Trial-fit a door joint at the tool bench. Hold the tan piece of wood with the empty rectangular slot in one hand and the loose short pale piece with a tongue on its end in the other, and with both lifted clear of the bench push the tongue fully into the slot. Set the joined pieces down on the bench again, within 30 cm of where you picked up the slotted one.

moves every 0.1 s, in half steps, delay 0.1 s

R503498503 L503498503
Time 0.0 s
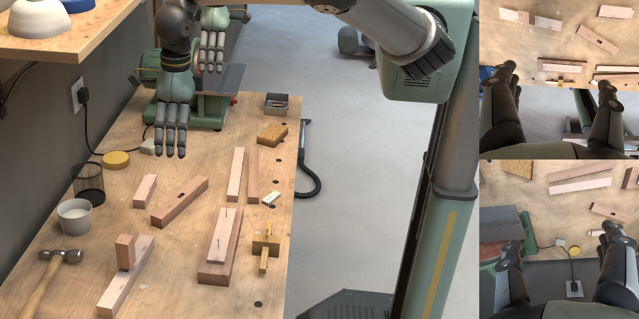C532 R485648619501600500486500401126t500425645i523574647m500574647r477574647e542558666 L469648511500600501513499599126t500576645i523426647m500426647r477426647e538562484

L503498501
L503496497500498500500
L504492492501494502500
L505490484501490504500
L505488477501488504500
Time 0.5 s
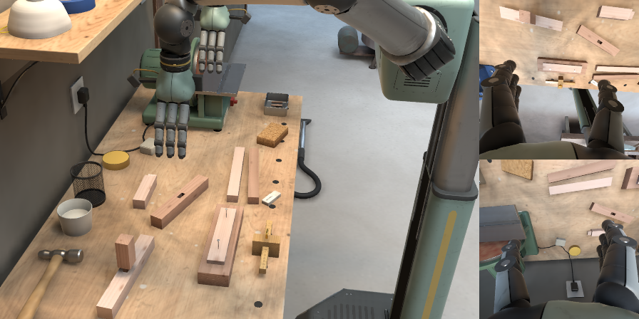C532 R484648620501600500486500401126t500425645i523574647m500574647r477574647e542558666 L469648510500600501511499599126t500576645i523426647m500426647r477426647e538562483

L505486471501484504500e513496489
L505482465504480505500e519492487
L507482459504478507500e525496479
L509482453504474507500e527500474
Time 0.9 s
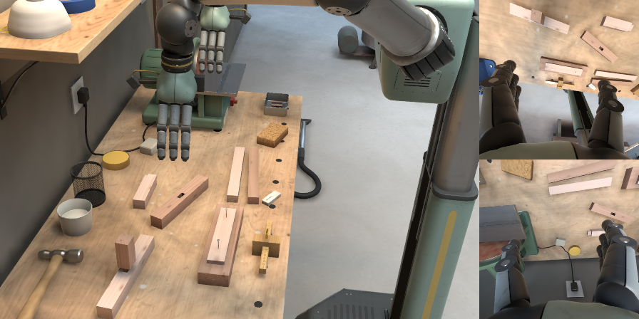C532 R485648619501600500486500401126t500425645i523574647m500574647r477574647e542558666 L469645504496600503499497600126t500576645i523426647m500426647r477426647e543561479

L512482449506472506500e529500473
L514484447508470506500e533502472
L517486446511466507500e537508466
L520488447513464506500e541512465
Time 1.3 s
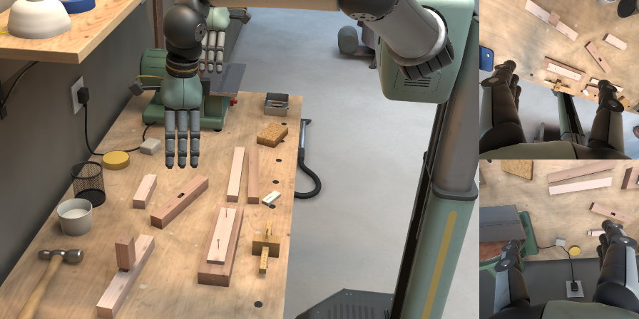C532 R485648620501600500486500401126t500425645i523574647m500574647r477574647e541558666 L471642492490599507478491597126t500576645i523426647m500426647r477426647e551561472

L522494446515462506500e541516465
L523498448516460505500e542522462
L524504454518460504500e542526462
R503500501 L524510460520460504500e542534462
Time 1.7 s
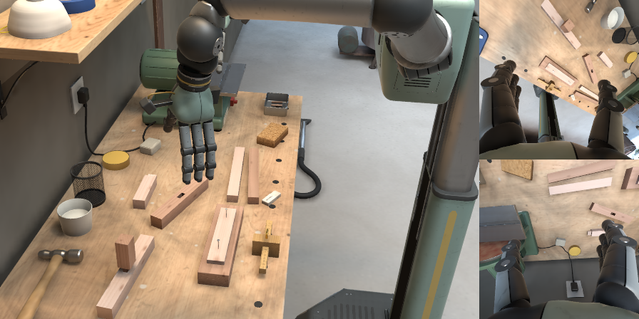C532 R485648620501600500486500401126t500425645i523574647m500574647r477574647e542558666 L474641480483597515452479585126t500576645i523426647m500426647r477426647e562565462

L524518464524458502500e542542462
L523524473526460502500e539546466
L520530483527462499500e534552469
L517536494531464498500e529556473
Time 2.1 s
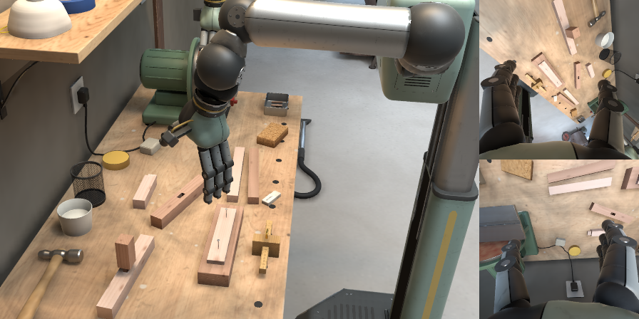C532 R485648619501600500486500401126t500425645i523574647m500574647r477574647e541558666 L479645472475593526429464561126t500576645i523426647m500426647r477426647e573575453

L512542504530468496500e521562476
L508550512532470495500e516566480
L505556521532474494500
L502558531529480492500
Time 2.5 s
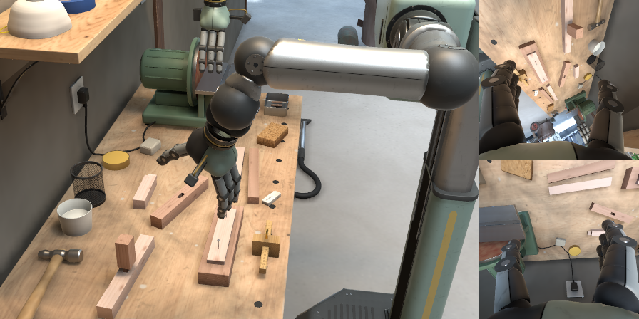C532 R485648619501600500486500401126t500425645i523574647m500574647r477574647e541558666 L480654472469586541416455530126t500576645i523426647m500426647r477426647e579589448

L499564540527484491500e491572492
L496564552527488491500e483570499
L493564566526492489500e473574503
L488556576522496490500e465572510
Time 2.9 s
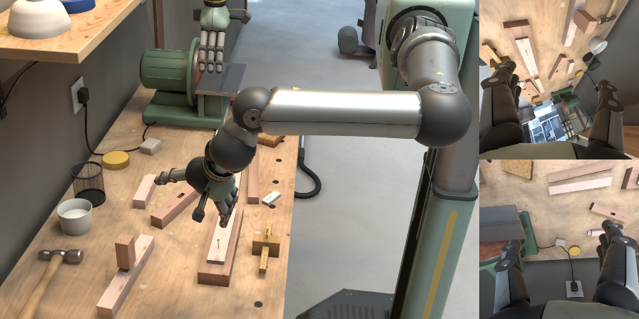C532 R484648619501600500486500401126t500425645i523574647m500574647r477574647e541558666 L479668481469578555410457509126t500576645i523426647m500426647r477426647e577604446

L483552592520498489500e457566517
L481548599519502487500e447560524
L478536604516504490500e441552526
L478530611513506489500e437542532
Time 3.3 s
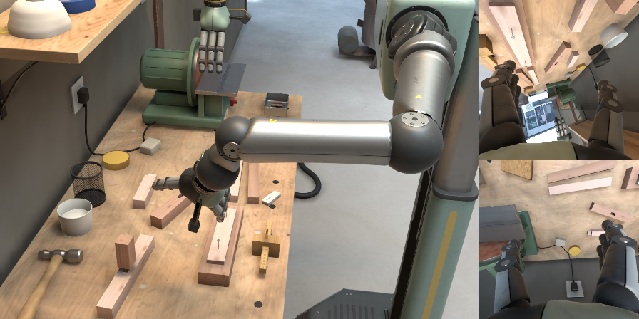C532 R485648619501600500486500401126t500425645i523574647m500574647r477574647e541558666 L475680499475570566406465502126t500576645i523426647m500426647r477426647e569618449

L480522610509508490500e436530534
L481514612506510492500e431520538
L485510611504512492500e427510541
L485504606500512494500e431504545
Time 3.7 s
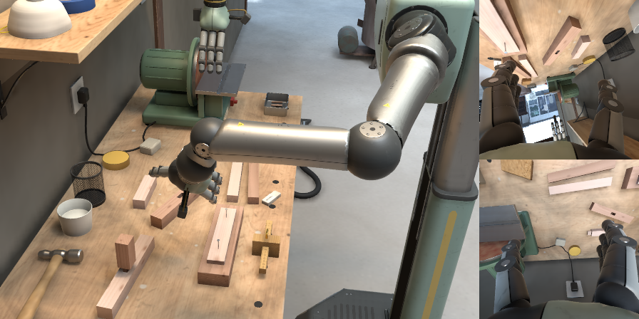C532 R484648619501600500486500401126t500425645i523574647m500574647r477574647e541558666 L470686524485567573404472505126t500576645i523426647m500426647r477426647e555625456

L487500599496512493500e427490548
L489498592493512492500e431480551
L490494577490508495500e438476546
L491494568485506494500e441472550
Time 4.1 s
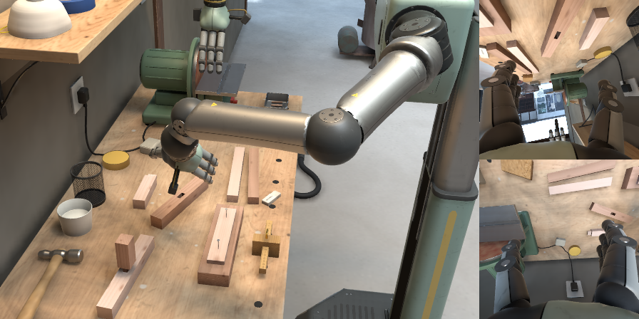C532 R484648619501600500486500401126t500425645i523574647m500574647r477574647e541558666 L467687546496568573404478515126t500576645i523426647m500426647r477426647e540623466

L492492558484504495500e443464549
L491490547482504496500e450460551
L489488535482500496500e453456548
L486488528480498498500e458454546
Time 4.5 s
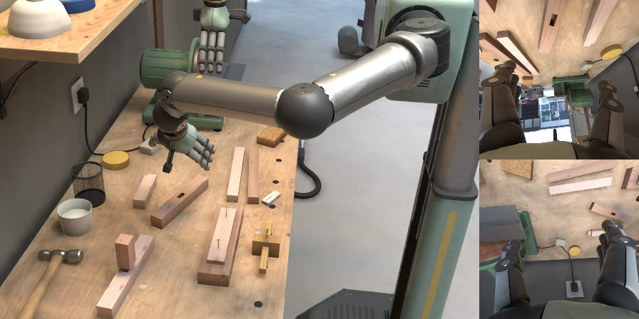C532 R484648619501600500486500401126t500425645i523574647m500574647r477574647e541558666 L465686558502577564404484521126t500576645i523426647m500426647r477426647e529615476

L483486518479496501500e466452543
L483484512477496501500e469450544
L483482506477494501500e474452547
L481480500480494503500e479454539
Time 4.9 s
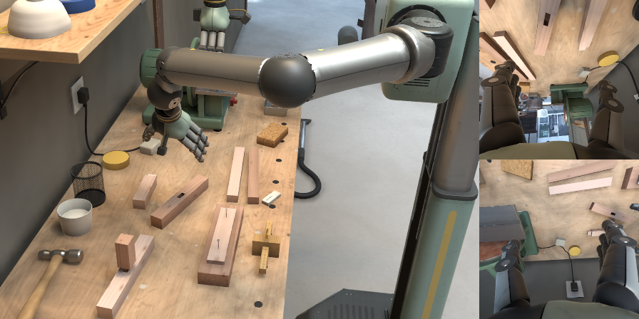C532 R484648619501600500486500401126t500425645i523574647m500574647r477574647e541558666 L460684562501586551403489521126t500576645i523426647m500426647r477426647e522604485

L482480496482494504500e484458535
L483480493482492504500e488464532
L482478491483492506500e489464531
L484478491485494505500e491466530
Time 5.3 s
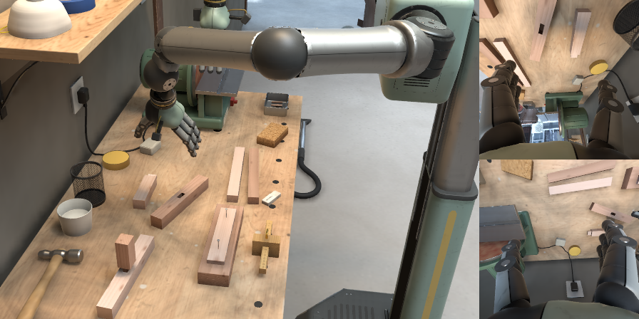C532 R484648619501600500486500401126t500425645i523574647m500574647r477574647e541558666 L456680561497592539402489517126t500576645i523426647m500426647r477426647e519595491

L486480490487494504500e493470528
L489484491491494503500e495476523
L489484493493496504500e496478520
L494488496492498503500e497488516
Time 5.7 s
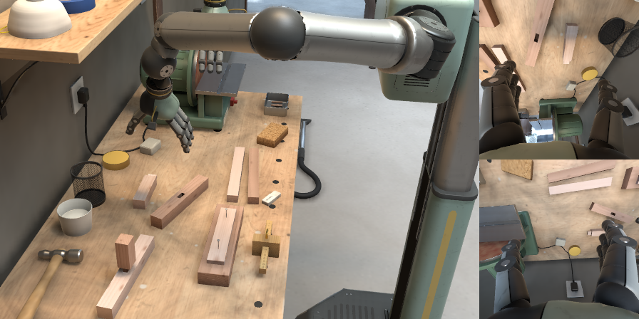C532 R484648620501600500486500401126t500425645i523574647m500574647r477574647e541558666 L452676559492595530402487514126t500576645i523426647m500426647r477426647e519588496

L497490497494498502500e494496515
L499492498e497496510
hold
hold
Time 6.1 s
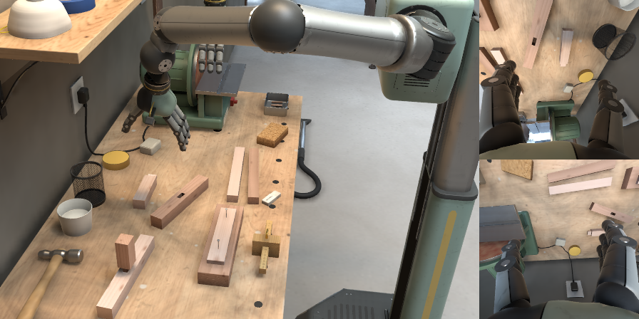C532 R484648620501600500486500401126t500425645i523574647m500574647r477574647e541558666 L450674557490596526402486513126t500576645i523426647m500426647r477426647e518585497

hold
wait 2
L506498504
hold
L505496503
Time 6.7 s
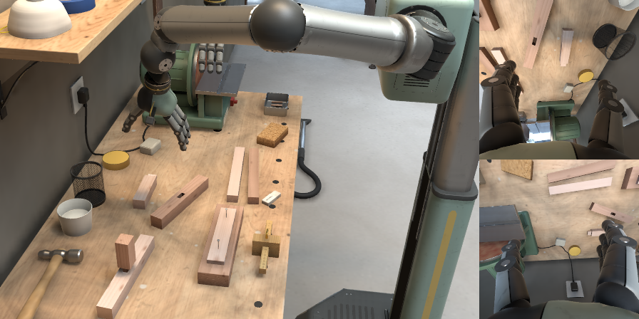C532 R484648619501600500486500401126t500425645i523574647m500574647r477574647e541558666 L450674558490596526402486513126t500576645i523426647m500426647r477426647e519585497

hold
hold
R501504491499492503500t500502500i500498500m500498500r500498500 L501498502t500498500i500502500m500502500r500502500
R499510477497484505500t500505500i500495500m500495500r500495500 L498498501t500494500i500506500m500506500r500506500
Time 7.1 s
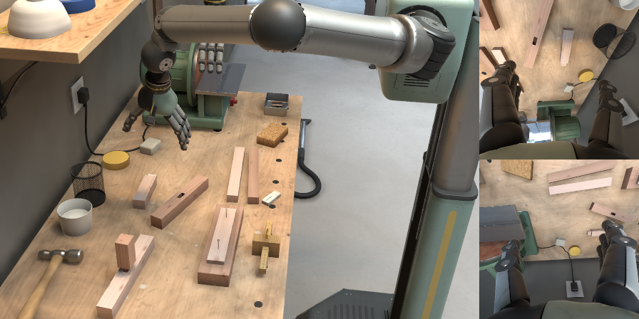C532 R484648619500600500487500401126t500425645i523574647m500574647r477574647e541558666 L450674558490596526402486513126t500576645i523426647m500426647r477426647e519585497

R497520461496474508500t500508500i500492500m500492500r500492500 L494500502t500491500i500509500m500509500r500509500
R494530445495462510500t500510500i500490500m500490500r500490500 L492500503500498500500t500490500i500510500m500510500r500510500
R491534436494456513500t500510500i500489500m500489500r500489500 L491498503t500490500i500510500m500510500r500510500
R488534432492454513500t500508500i500489500m500489500r500489500 L488498502t500492500i500510500m500510500r500510500
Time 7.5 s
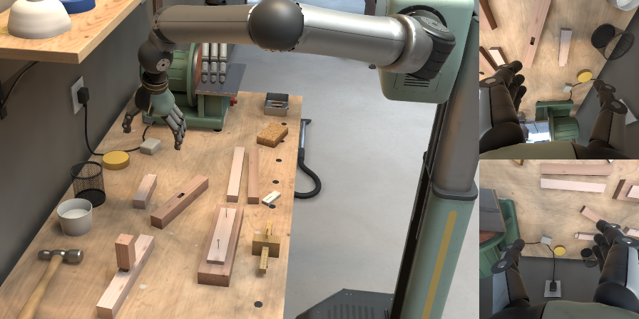C532 R482653609495600496510497401112t500434646i523563647m500563647r477563647e539560663 L448674558490596526402487512111t500566645i523437647m500437647r477437647e518585499

R490534434492452513500t500507499i500489499m500489499r500489499 L490498501t500493500i500511500m500511500r500511500
R490534434492452513500t500506499i500489499m500489499r500489499e485518467 L491498503t500494500i500511500m500511500r500511500
R490534434492454513500t500506500i500489500m500489500r500489500 L491498503t500494500i500511500m500511500r500511500
R488534434492454515500t500507499i500489500m500489500r500489500 L489498504t500493500i500511500m500511500r500511500
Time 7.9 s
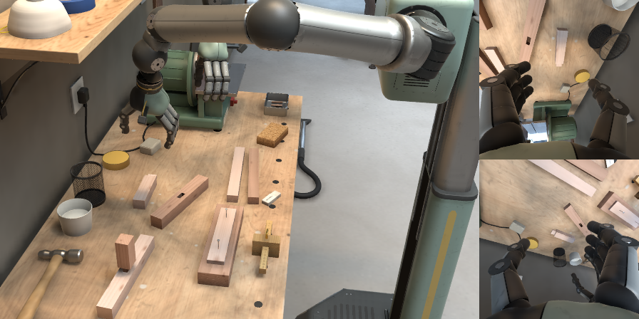C532 R479662594488599488546495411090t500442645i523550646m500550646r477550646e536564657 L445674558490596526402486512091t500558646i523449647m500449647r477449647e517586501

R488534434492454515500t500509499i500494500m500494500r500494500 L489498504t500492499i500504500m500504500r500504500
R490536434492452513500t500510500i500495500m500495500r500495500 L489498504499500503500t500491499i500505500m500505500r500505500
R490534438494456513500t500510500i500498500m500498500r500498500 L491498503t500490500
R490530444494460513500t500501500i500497500m500497500r500497500 L492498503t500499500i500502500m500502500r500502500
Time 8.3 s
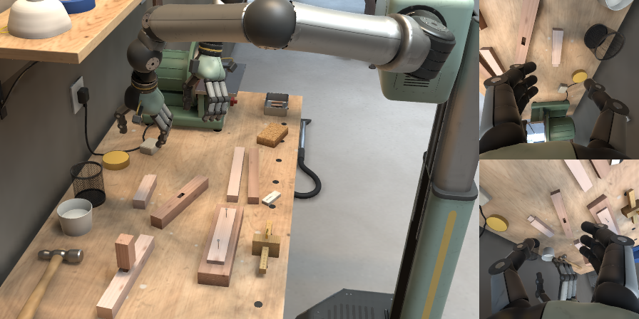C532 R475670578485596478575497434074t500451645i523542646m500542646r477542646e533570650 L442674559489596526402486512075t500550645i523457647m500457647r477457647e516586504

R493522456495468510500t500509500i500493500m500493500r500493500 L494498502t500491500i500507499m500507499r500507499
R497512473496480506500t500501500i500499500m500499500r500499500 L497498503t500500499i500501500m500501500r500501500
R501504489497490503500t500504500i500501500m500501500r500501500 Lt500496500
R504500499 Lt500498500
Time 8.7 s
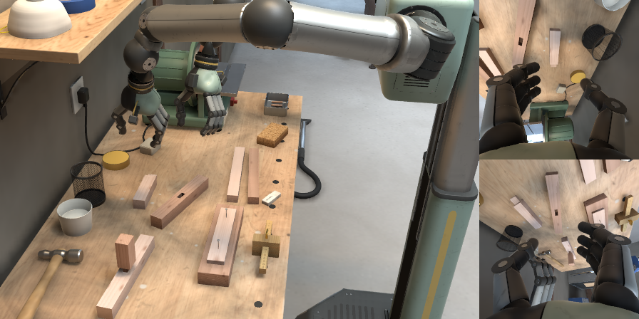C532 R473674569484595472587500451064t500456645i523538646m500538646r477538646e531575644 L440675559489596526402486512066t500545645i523461646m500461647r477461647e515586506

Ri500502500m500502500r500502500
hold
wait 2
R503496503
R506496504e501498497
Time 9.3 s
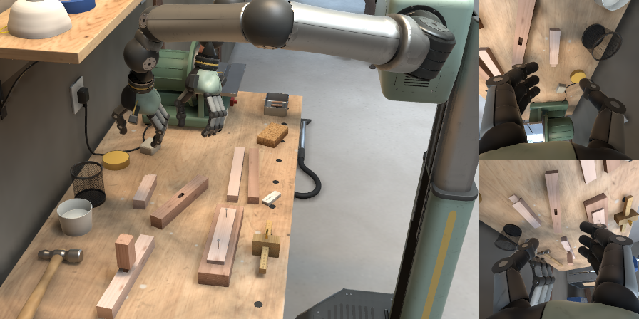C532 R473674569484595472587500451066t500457645i523540646m500540646r477540646e530575644 L440674559489596526402486512066t500543645i523460647m500460647r477460647e515586506

Re501498496
hold
hold
hold
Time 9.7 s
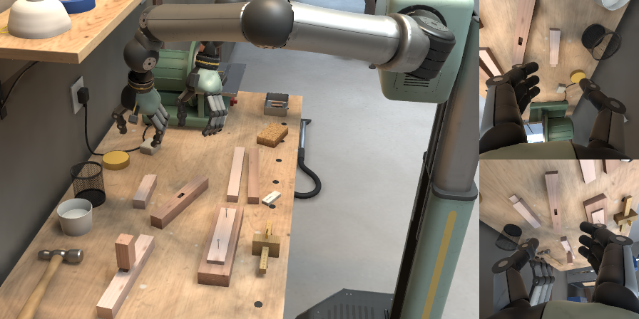C532 R474674569484594472587500451066t500457645i523540646m500540646r477540646e531574644 L440674559489596526402486512066t500543645i523460647m500460647r477460647e515586506

R503502503 L503502501
R503510503e499516496 L504510501e497516510
R503522501e499530496 L505522503e497528510
R503536501e499542496 L503534503e495540510
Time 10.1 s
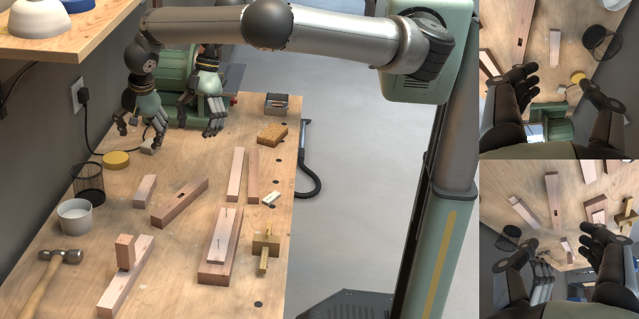C532 R474676570484595472587500451066t500457645i523540646m500540646r477540646e531575644 L441677559489596526402486512066t500543645i523460647m500460647r477460647e515587506

R501544502e497548497 L501544502e495546510
R501548504e497550497 L503548501e494550508
R503542503e497546499 L504542501e496546508
R505536503e499544498 L504536501e496544508
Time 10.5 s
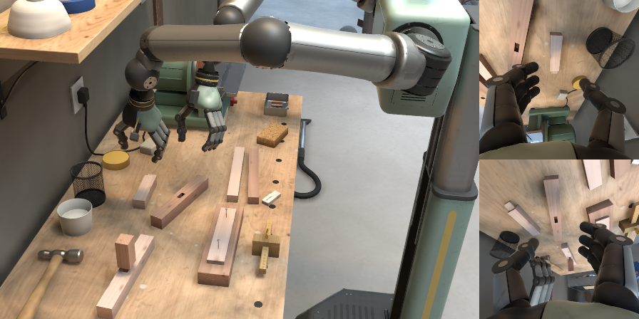C532 R474687570484595472587500451066t500457645i523540646m500540646r477540646e530584644 L440687559489596526402486512066t500543645i523460647m500460647r477460647e515597506

R504536501e499546498 L504536501e497544510
R503540501e499548496 L504538501e497546510
R503544501e497550497 L503544503e495550510
R503538503e497546499 L503540501e495546510
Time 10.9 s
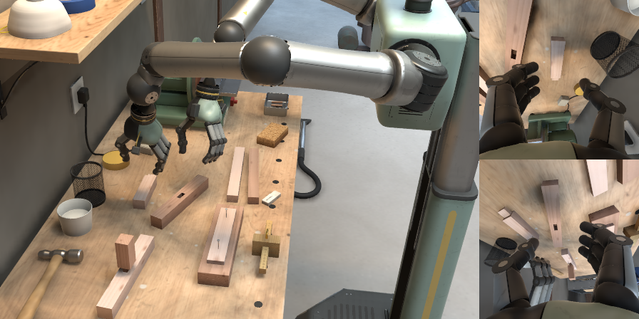C532 R474696570484595472587500451066t500457645i523540646m500540646r477540646e530593644 L441696559489596526402486512066t500543645i523460647m500460647r477460647e515606506

R501536504e499542498 L503536501e497542510
R503540503e499546496 L505538503e496546508
R504540501e499546496 L505538503e497546510
R503536501e499546496 L503536501e497544510
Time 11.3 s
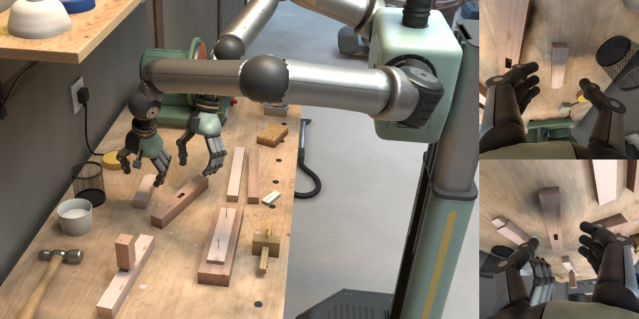C532 R474705570484595472587500451066t500457645i523540646m500540646r477540646e530603644 L441705559489596526402486512066t500543645i523460647m500460647r477460647e515615506

R503532501e499542498 L503532501e497542510
R501520502e501532497 L503520501e497532510
hold
hold
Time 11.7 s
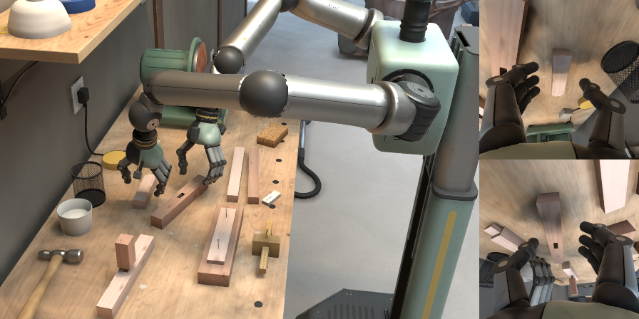C532 R474711570484595472587500451066t500457645i523540646m500540646r477540646e531610644 L440711559489596526402486512066t500543645i523460647m500460647r477460647e515623506

hold
hold
hold
R499506503t500502500i500498500m500498500r500498500 L501506502t500498500i500502500m500502500r500502500
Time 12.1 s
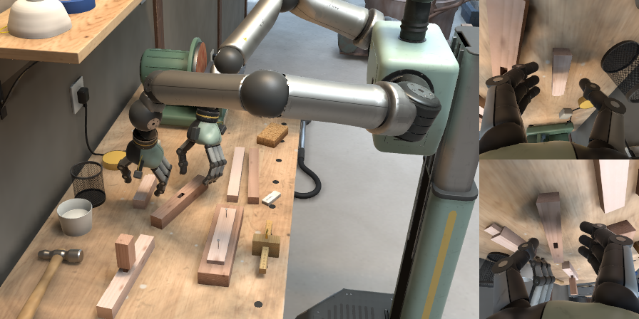C532 R474711570484595472587500451066t500457645i523540646m500540646r477540646e531610644 L440711559489596526402486512066t500543645i523460647m500460647r477460647e515623506

R497512505t500505500i500495500m500495500r500495500 L497512505t500495500i500505500m500505500r500505500
R494520506500502500500 L496520508499500498500
R492526507t500505500i500495500m500495500r500495500 L496526508t500495500i500505500m500505500r500505500
R496532506t500505500i500495500m500495500r500495500 L499532504t500495500i500505500m500505500r500505500
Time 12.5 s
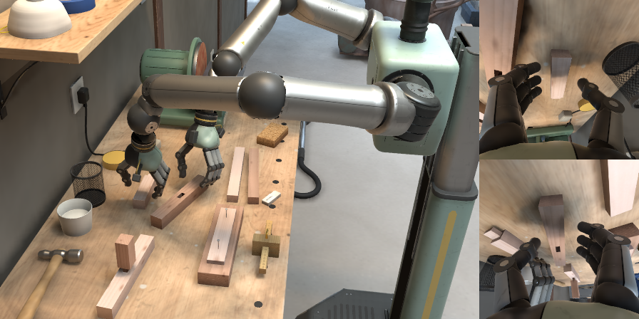C532 R472714570484595472587500450058t500461645i523537646m500537646r477537646e530613643 L439715560490596525402487512058t500539645i523463647m500463647r477463647e514625508

R501532502t500505500 L501530502t500495500
R503524501i500498500m500498500r500498500 L502522499t500494499i500503499m500503499r500503499
R503516501t500510498i500495499m500495499r500495499 L504514501t500499500i500501500m500501500r500501500
Rt500501500i500499500m500499500r500499500 L504506501t500499500
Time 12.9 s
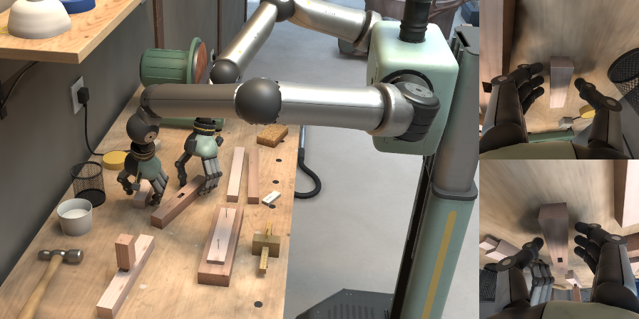C532 R472721571484595472587500450050t500465645i523533647m500533647r477533647e529617643 L439721560490596525402487512049t500534645i523468646m500468646r477468646e513629510

hold
R503498503t500497501
hold
Rt500502500i500499500m500499500r500499500 Lt500498500i500502500m500502500r500502500
Rt500505500i500495500m500495500r500495500 L503500501t500495500i500505500m500505500r500505500
R503500501 Lt500495500i500505500m500505500r500505500
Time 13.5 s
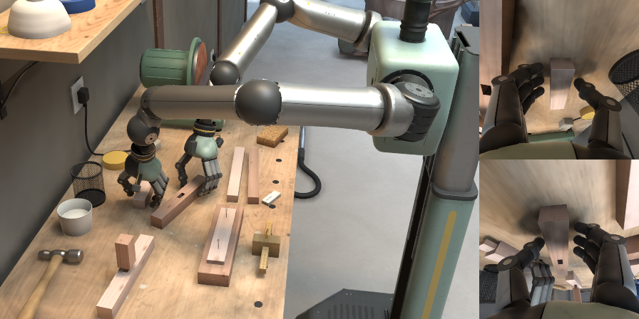C532 R472722571484595472587500450047t500467645i523531646m500531646r477531646e528618643 L439722560490596525402487512048t500533645i523468647m500468647r477468647e513629510

Rt500505500i500495500m500495500r500495500 L503500503t500495500i500505500m500505500r500505500
Rt500505500i500495500m500495500r500495500 Lt500495500i500506500m500506500r500506500
Rt500505500i500495500m500495500r500495500 Lt500495500i500506500m500506500r500506500
Rt500505500i500495500m500495500r500495500 L504498501t500495500i500506500m500506500r500506500
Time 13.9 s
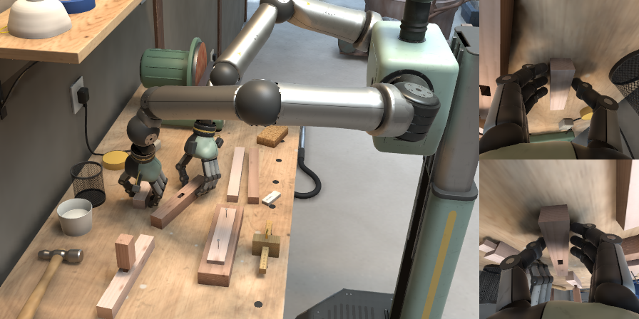C532 R472722571484595472587500450035t500472645i523525646m500525646r477525646e528618643 L439722560490596525402487512036t500528645i523475647m500475647r477475647e513629510

Rt500505500i500495500m500495500r500495500 Lt500495500i500506500m500506500r500506500
Rt500501500i500499500m500500501r500501500 Lt500499500i500501500m500506500r500506500
Rt500510497i500496499m500496499r500496499 Lt500495498i500503499m500503499r500502499
Rt500520492i500491497m500491497r500491497 Lt500485494i500508497m500507497r500506497
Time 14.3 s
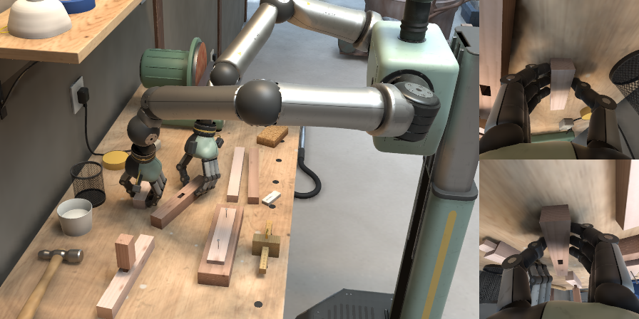C532 R472722571484595472587500450032t500474646i523523647m500523647r477523647e528618643 L439722560490596525402487512030t500527646i523478647m500479647r477479647e513629510

Rt500527488i500487495m500487495r500487495 Lt500475490i500512496m500511496r500510496
Rt500525489m500487495 Lt500473489i500514495m500513495r500513495
Rt500525490i500486496m500486496r500486496 L503496501
R503494501m500486496 L504488499t500475490m500514495
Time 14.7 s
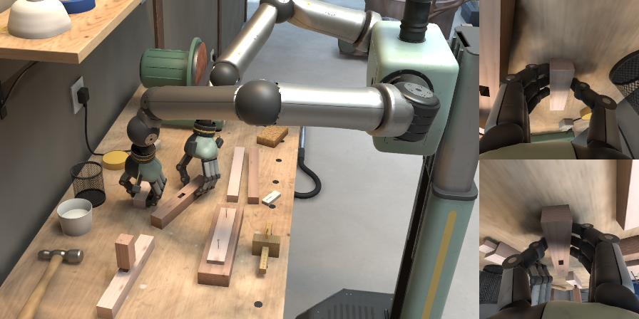C532 R472722571484595472587500450028t500476644i523522646m500522646r477522646e528618643 L439722560490596525402487512028t500524644i523479647m500479647r477479646e513629510

R503492501 L503474495499502503500
R503488501 L504450492496506508500
R503484503 L504428492490510514500
R501480504 L505414496482516523500
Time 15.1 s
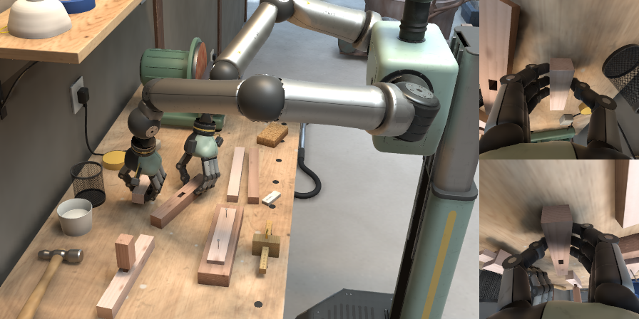C532 R472720571484595472587500450028t500476644i523522646m500522647r477522646e528617643 L439714558487596524403483515027t500524644i523479647m500479647r477479646e514626508

R500478506 L508406497479520530500
R497476510498498501500 L509416501478522535500
R493474511500496500500 L507426502474524536500
R489472512500496500500 L508440504474524536500e522452497
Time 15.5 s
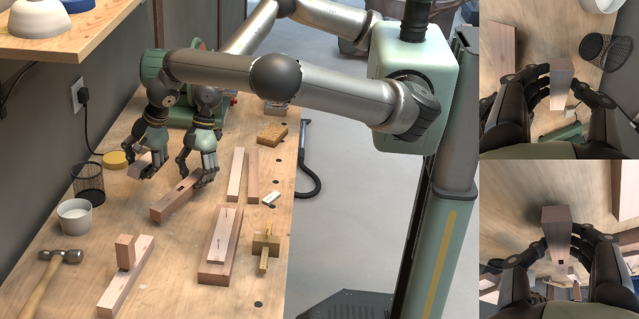C532 R471716572484595471587500451028t500476644i523522646m500522647r477522647e529615644 L439696557467594512413465534027t500524644i523479647m500479647r477479646e519613503

R489472512500496500500 L509450508476524536500e521460495
R490472514498494501500 L509454508476524536500e514484487
R489474516498494501500 L508454506474524536500e511494484
R482476523500494500500 L508452504474524536500
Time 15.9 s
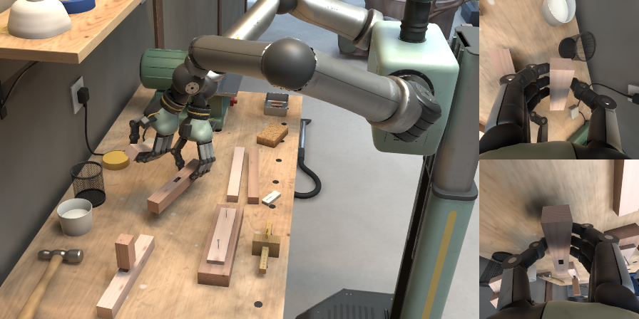C532 R468710574485594471589500455028t500476644i523522646m500522647r477522647e530612645 L440685558443582503433452556027t500524644i523479647m500479647r477479646e525604500

R477482527501492502500 L509454508476524536500
R474488530501490502500 L510462511476524536500
R469490534500488500500 L510470518474524536500e503500495
R470492536498486501500 L509480527474524536500e490516497
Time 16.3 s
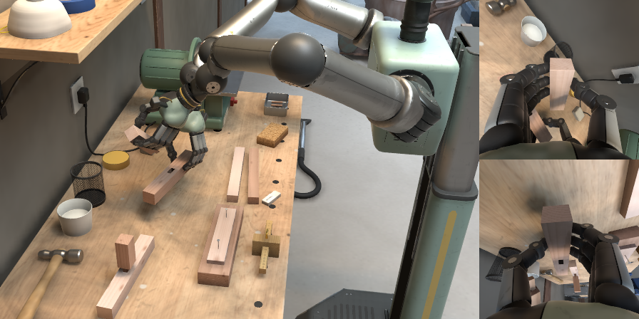C532 R462707580487595470592500461028t500476644i523522646m500522647r477522647e530611647 L441676559423564502460449576027t500524644i523479647m500479647r477479646e528601497

R468494536498488501500e491522505 L510492535474524536500e486520503
R468494536500488500500e490528501 L512496540476526536500e482530502
R470494536500488500500e490528495 L512498542476524536500e483532499
R470492536501488502500e493524492 L512498540475524538500e485530499
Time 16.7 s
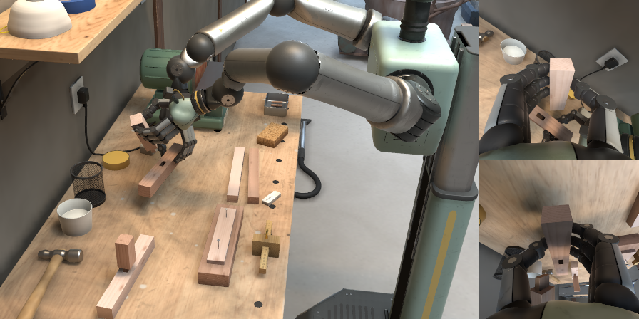C532 R455706588491594469595500470028t500476644i523522646m500522647r477522647e529615648 L442673567410542508488458590027t500524644i523479647m500479647r477479646e526605497

R470494536501488502500e491528486 L512498542474526536500e489528493
R470494536500488500500e492532482 L512496540477524533500e496508499
R470492536500488500500 L510496537481520532500
R474494530499488503500 L510492530484516527500e499450559
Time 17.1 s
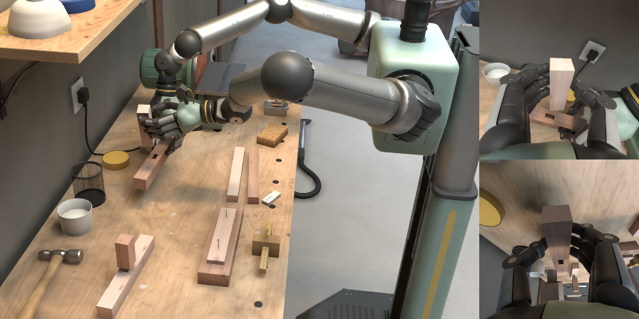C532 R448705595493595468598500479028t500476644i523522646m500522647r477522647e528619646 L444673576404519518513476596027t500524644i523479647m500479647r477479646e524609496

R481494525499492503500 L508492529487514519500e494482534
R485494524500494500500 L506494525490512514500e487528494
R487496517500494500500 L505494515492510513500e483548482
R491496510500496500500 L503494508495508510500e486538490
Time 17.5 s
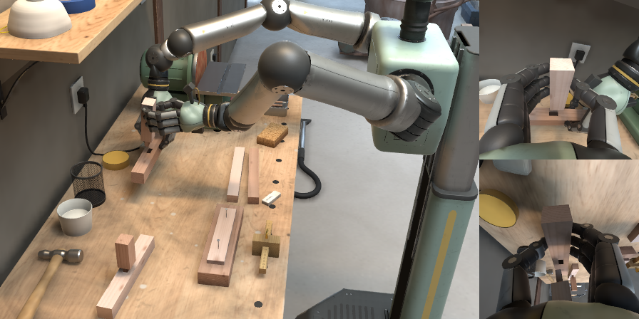C532 R443704601495594467599500486028t500476644i523522646m500522647r477522647e527624643 L445672581404508526525488596027t500524644i523479647m500479647r477479646e523607501

Le492522496
R504498505 L504494505
hold
L504496505501500502500t500476491i500514495
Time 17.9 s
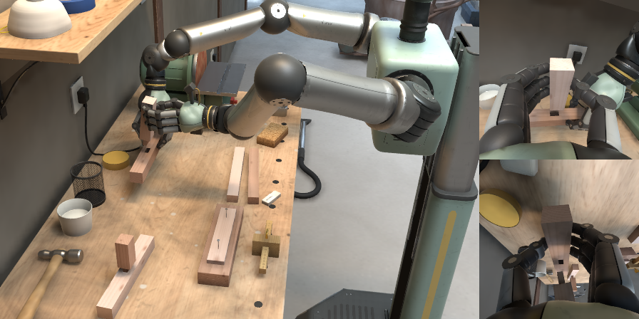C532 R441704601496594468599500487028t500476644i523522646m500522647r477522647e526625641 L445671582404506528528490596027t500524644i523479647m500479647r477479646e521612499

hold
R503498501t500524491m500485495r500485495
hold
hold
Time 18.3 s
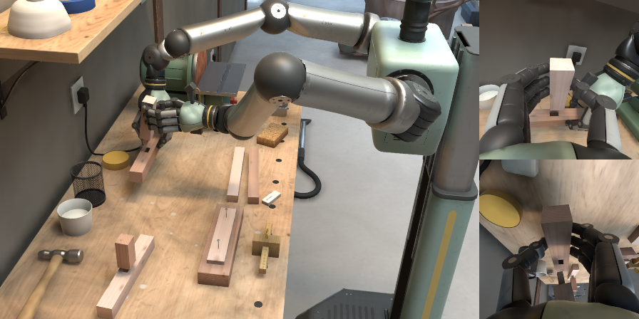C532 R441704601496594467599500487028t500476644i523522646m500522647r477522646e526625641 L445671582404505528528490596027t500524644i523479647m500479647r477479646e521611500

hold
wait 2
R508496504
hold
hold
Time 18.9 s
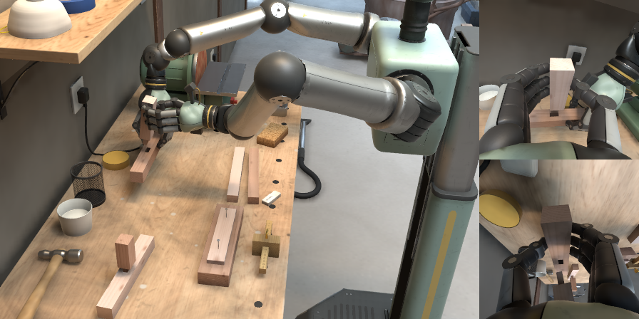C532 R442704602496594468599500487028t500476645i523522646m500522647r477522646e527625642 L445671582404505528528490596027t500524644i523479647m500479647r477479646e521611500

hold
L504510501503494501500
L506522500504488501500
L506522500e484530514
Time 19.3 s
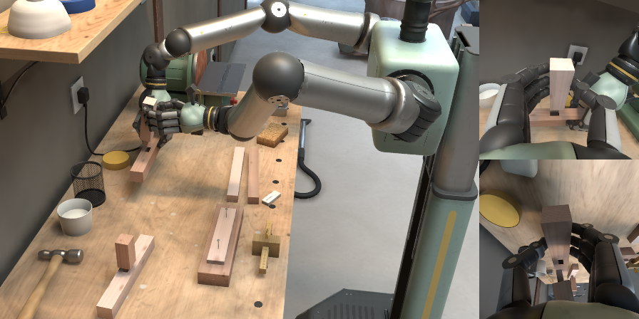C532 R442704602496594468599500487028t500476645i523522646m500522647r477522646e527625642 L446673582403505526525489596027t500524644i523479647m500479647r477479646e520612502

L504514501e488532502
R504498501 L504510499e493530498
L504506501e496524499
L504502501e497518499
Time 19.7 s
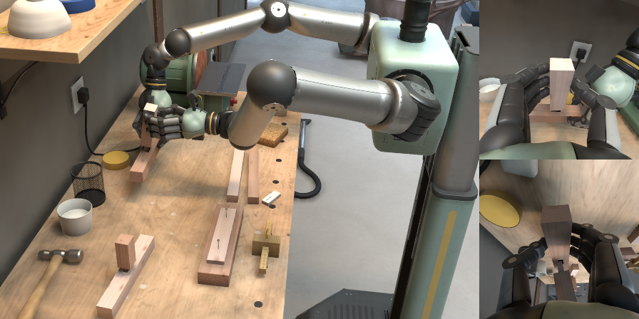C532 R442704602496594467599500487028t500476645i523522646m500522647r477522646e527625642 L446677581403505523523488597027t500524644i523479647m500479647r477479646e518617503

L506502500e497514499
L508502499e497516497
L509500497e499518492
L509500495e499518490
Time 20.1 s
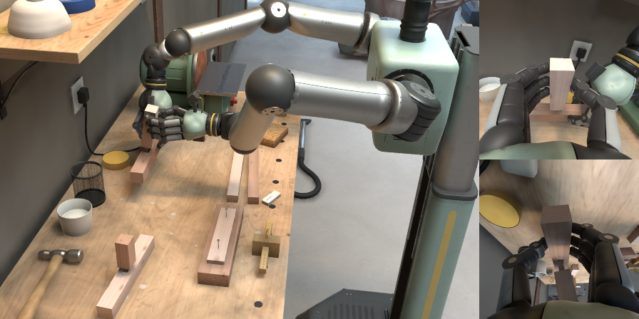C532 R442704602496594468599500487028t500476645i523522646m500522647r477522646e526625642 L447677581403504523523488597027t500524644i523479646m500479647r477479646e517619503

L508502493e499518490
hold
L502502499497500499500
L496500508494500494500
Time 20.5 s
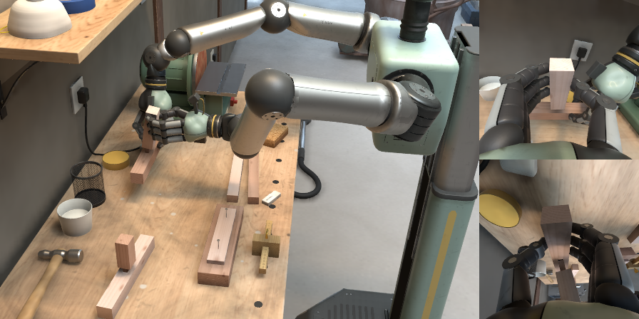C532 R442704601496595468599500487028t500476645i523522646m500522647r477522647e526625642 L447678580403505524523488597027t500524644i523478647m500479647r477480646e517621502

L491498511492500488500
L489498512489500485500e518566435
R504496501498498501500 L487498511489500485500e512552460
L489498512490500489500e504534486
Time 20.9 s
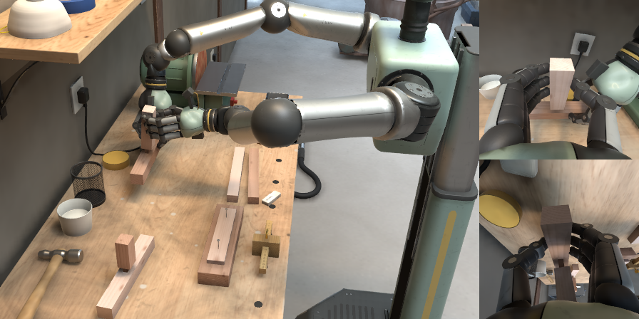C532 R442704601496595468599500487028t500476645i523522646m500522647r477522646e527625642 L444678582404515523522492597027t500524644i523479646m500479647r477480646e520631491

L493500511493500492500e498520501
Le499510503
hold
hold
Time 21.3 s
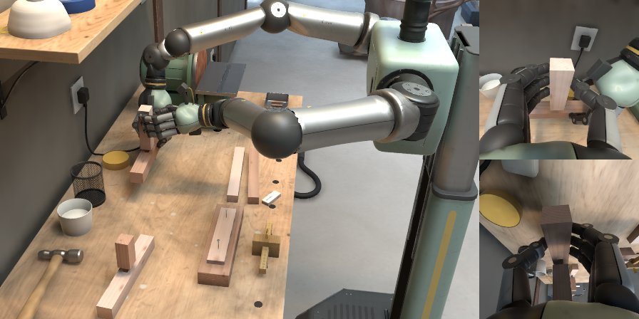C532 R441704602496594467599500488028t500476645i523522646m500522647r477522646e526625642 L443679584405521522521495598027t500524644i523479646m500479647r477480646e520636489

hold
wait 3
L501496504
hold
Lt500477491m500515494
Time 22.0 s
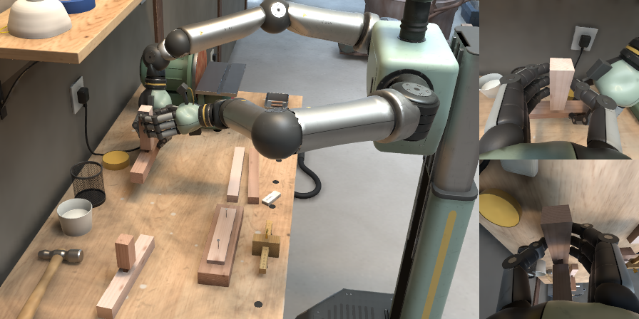C532 R441704602496594467599500488028t500476645i523522646m500522647r477522646e526625642 L443678584405521522521495598027t500524644i523479646m500479647r477480646e520636489

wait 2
L502500499502500499500
L503504497504500499500
L504506499504500501500
L503506501
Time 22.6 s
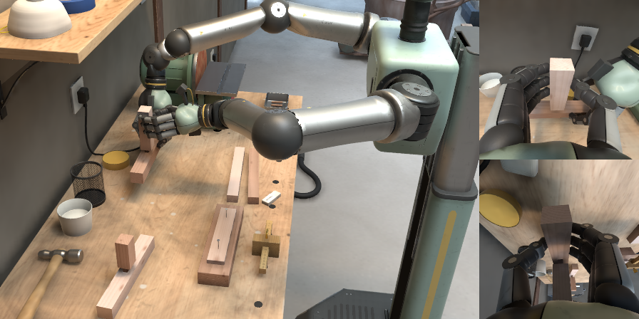C532 R442704602496594467599500488028t500476645i523522646m500522647r477522646e526625642 L443679583405521522521494597027t500524644i523479646m500479646r477480646e520636488

L501508502
L503508503
L503508503
L503506501
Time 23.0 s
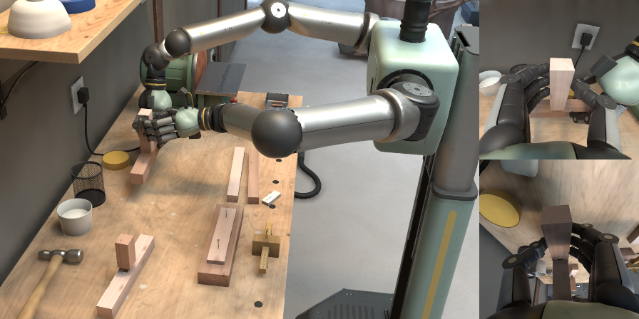C532 R442704602496594467599500488028t500476645i523522646m500522647r477522646e526625642 L443681583405520523521493597027t500524644i523479646m500479646r477480646e520635489

L503506501
L503504501
hold
hold
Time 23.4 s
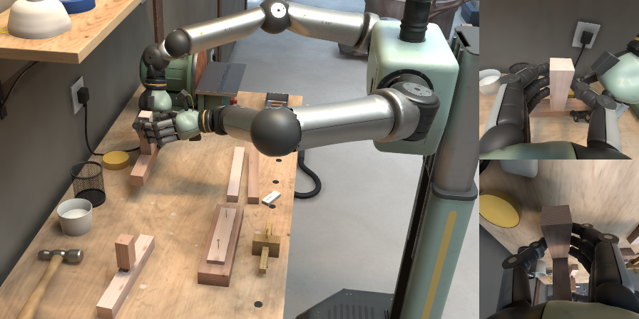C532 R442704602496594467599500488028t500476645i523522646m500522647r477521646e526625642 L443682583405520523521493597027t500524644i523479646m500479646r477480646e520635490

R505506503 L503506503497500499500
R505518503496500501500 L503516503496500499500
R503534503492500501500 L502532506494500500500
R501546504489498499500 L501542508492500501500
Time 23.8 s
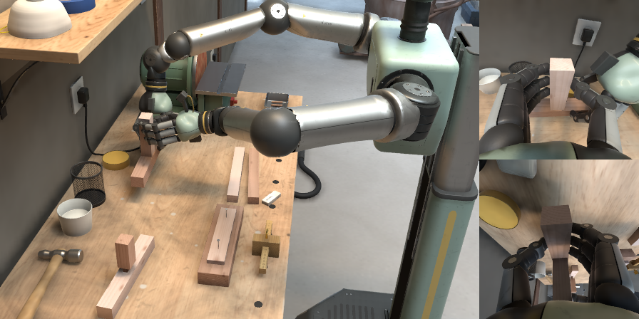C532 R442706601496594467599500488028t500476645i523522646m500522647r477521646e526626642 L443684583405521522521494597027t500524644i523479646m500479646r477480646e519635490

R503550503492498501500 L501546508492498501500
R503544503494500500500 L503542508494498500500
R504534501 L505532503496500499500
R506526500496500501500 L504526501
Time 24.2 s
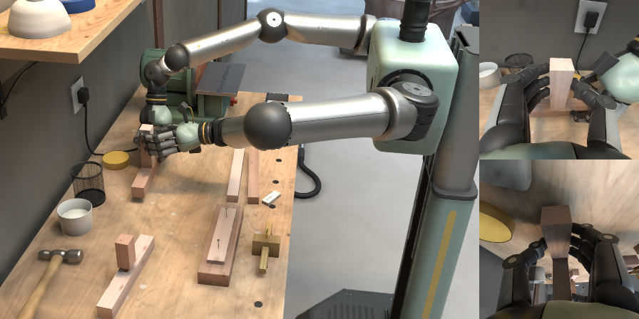C532 R441717602497592461599499488028t500476645i523522646m500522647r477521646e525634644 L442694585405522520521499598027t500524644i523479646m500479646r477480646e516636497

R504514501 L503516501
R503508503 L503510501
R503502503
hold
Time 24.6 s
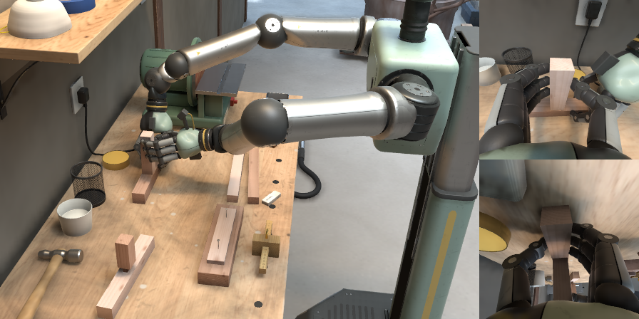C532 R441722601496592460599499489028t500476645i523522646m500522646r477522646e525638644 L442698585405522520521500598027t500524644i523479646m500479646r477480646e515635499

hold
L501500502
hold
hold
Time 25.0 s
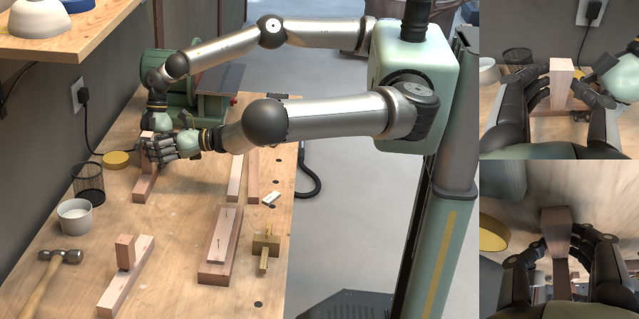C532 R441722601496592460599499489028t500476645i523522646m500522646r477521646e525638644 L442698585405522520521500598027t500524644i523479646m500479646r477480646e515635499

hold
L503498501
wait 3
Rt500523492i500487496r500487495 Lt500478492r500512496
R505502503500500500500t500511497i500494498m500493498r500493498 Lt500489497i500507498m500507498r500506499
Rt500499500i500500501m500500501r500500501 Lt500501500i500500501m500500501r500500501
Ri500501500m500501500r500501500 Li500499500m500499500r500499500
Rm500501500r500501500
Rt500500499i500501499m500501499r500501499 Lt500500499i500499499m500499499r500499499
Rt500499500i500502500m500501500r500501500 Lt500501500i500499500m500499500r500498500
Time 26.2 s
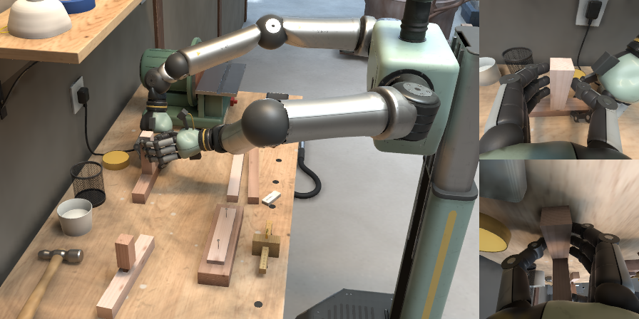C532 R441722601496592460599499489032t500474645i523523646m500523647r477523647e525638644 L442698585405523520521500598031t500527645i523477647m500477647r477478646e515636499

Rt500495500i500505500m500505500r500505500 Lt500504500i500496500m500496500r500495500
Rt500495500i500506501 Lt500504500r500496500
Rt500496500i500507501 Lt500503500
Rt500500499m500501500r500501500 Lt500499500
R505496503t500498500i500509501m500503500r500503500 L507498502t500503500i500496500m500496500r500496500
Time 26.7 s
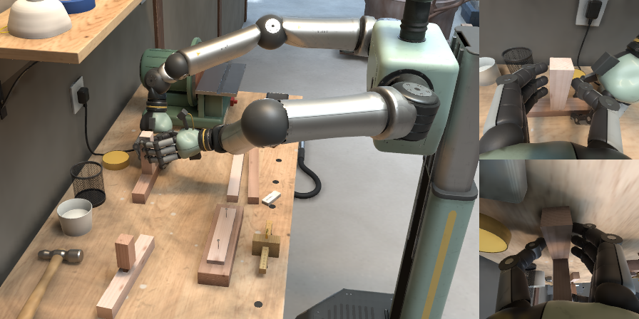C532 R441722602497592460599499489041t500470645i523526646m500528647r477528647e525638644 L442698585405523521521500598038t500530644i523473647m500474647r477474646e515636499

R506490504t500497500i500510501m500504500r500504500 L515498499i500495500m500494500r500495500
R506476511i500508500 L528496497t500504500m500495500r500495500
R506462517i500501500 L540490495
R505450521i500497500 L548478492e506474494
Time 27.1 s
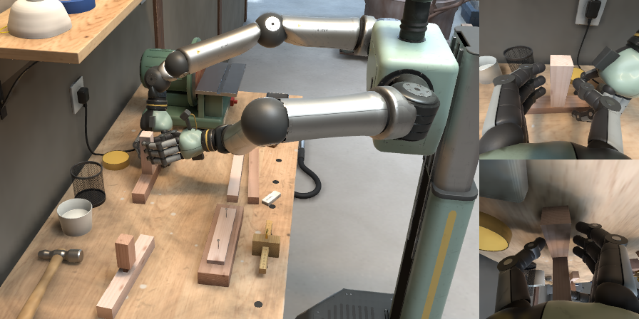C532 R441720602497592460599499489046t500468645i523535647m500531647r477531647e525636645 L445698584405523521521500598045t500532644i523469647m500469647r477470646e515634499

R506442523 L550464492e512472485
R506434525 L552452491e518484471
R506430525 L552446493e522514452
R505438521 L544448492e522534446
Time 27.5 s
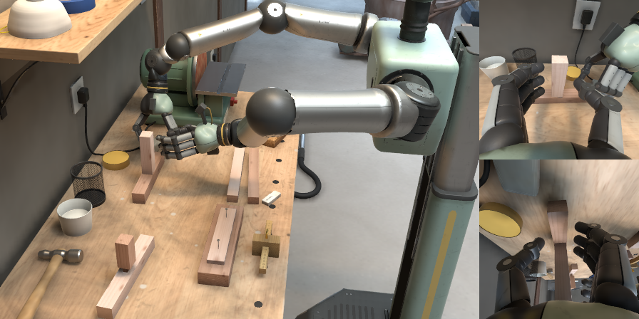C532 R442708607496592460599499489047t500467645i523533647m500532647r477532647e526627650 L456691582405523521521500598047t500533644i523468647m500468647r477468646e518628495

R506458513 L530464494e516542461
R503476509 L516478497e508530480
Le503512495
hold
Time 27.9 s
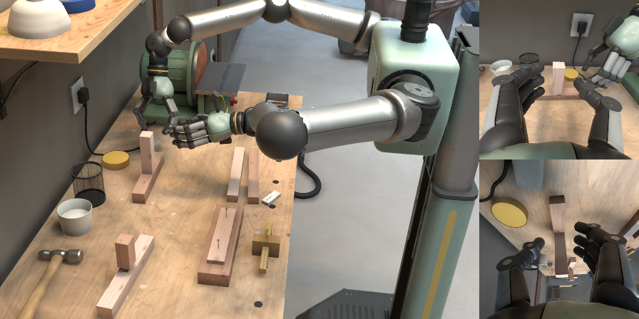C532 R442698610496592460599499488047t500467645i523532647m500532647r477532647e527621652 L463683580405523520521500598047t500533644i523468647m500468647r477468646e522635486

L503498503
hold
hold
hold
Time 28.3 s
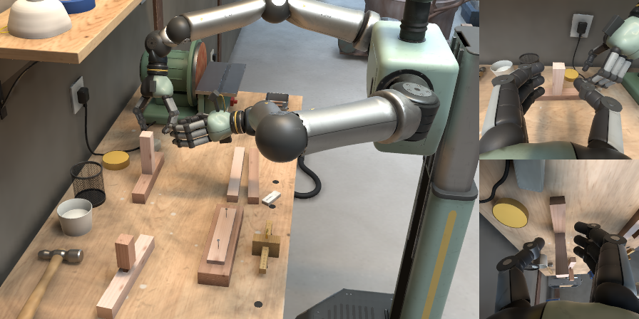C532 R442698611497592460599499488047t500467645i523532647m500532647r477532647e527621652 L463683580405523520521500598047t500533644i523468647m500468647r477468646e522636486

hold
L503500501
hold
hold
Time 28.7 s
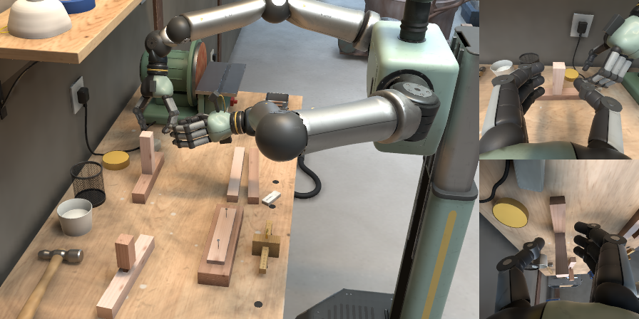C532 R442698611497592460599499488047t500467645i523532647m500532647r477532647e527621652 L463683580405523520521500598047t500533644i523468647m500468647r477468646e522635486

L503496501
hold
hold
hold
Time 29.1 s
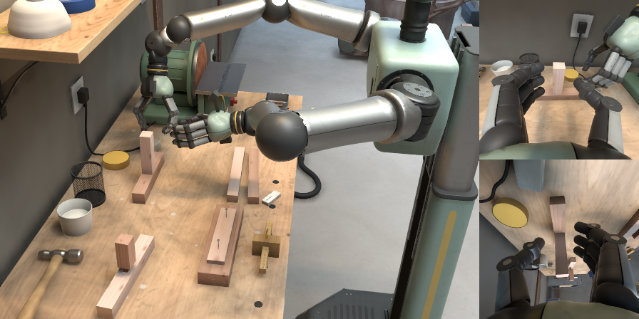C532 R442698610497592460599499488047t500467645i523532647m500532647r477532647e527621652 L463683580405523520521500598047t500533644i523468647m500468647r477468646e522635486

hold
hold
hold
hold
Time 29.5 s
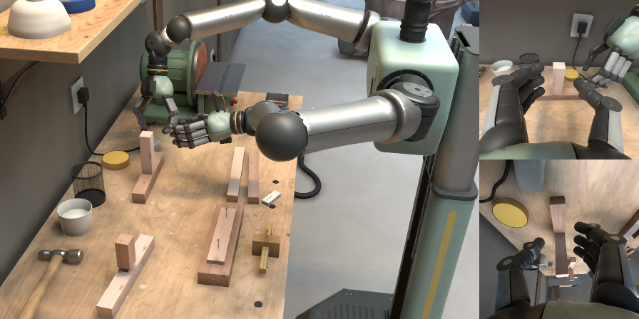C532 R442698611497592460599499488047t500467645i523532647m500532647r477532647e527621652 L463683580405523520521500598047t500533644i523468647m500468647r477468646e522635486

L503498501
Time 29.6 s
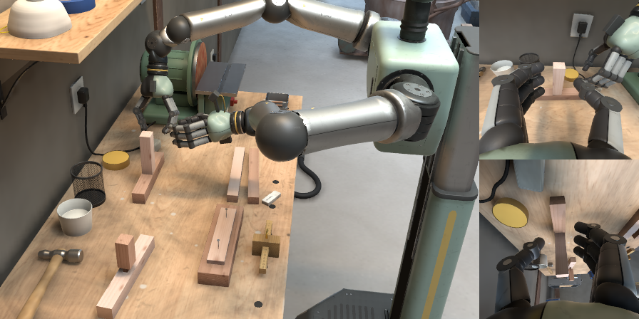C532 R442698611497592460599499488047t500467645i523532647m500532647r477532647e527621652 L463683580405523520521500598047t500533644i523468647m500468647r477468646e522635486

done
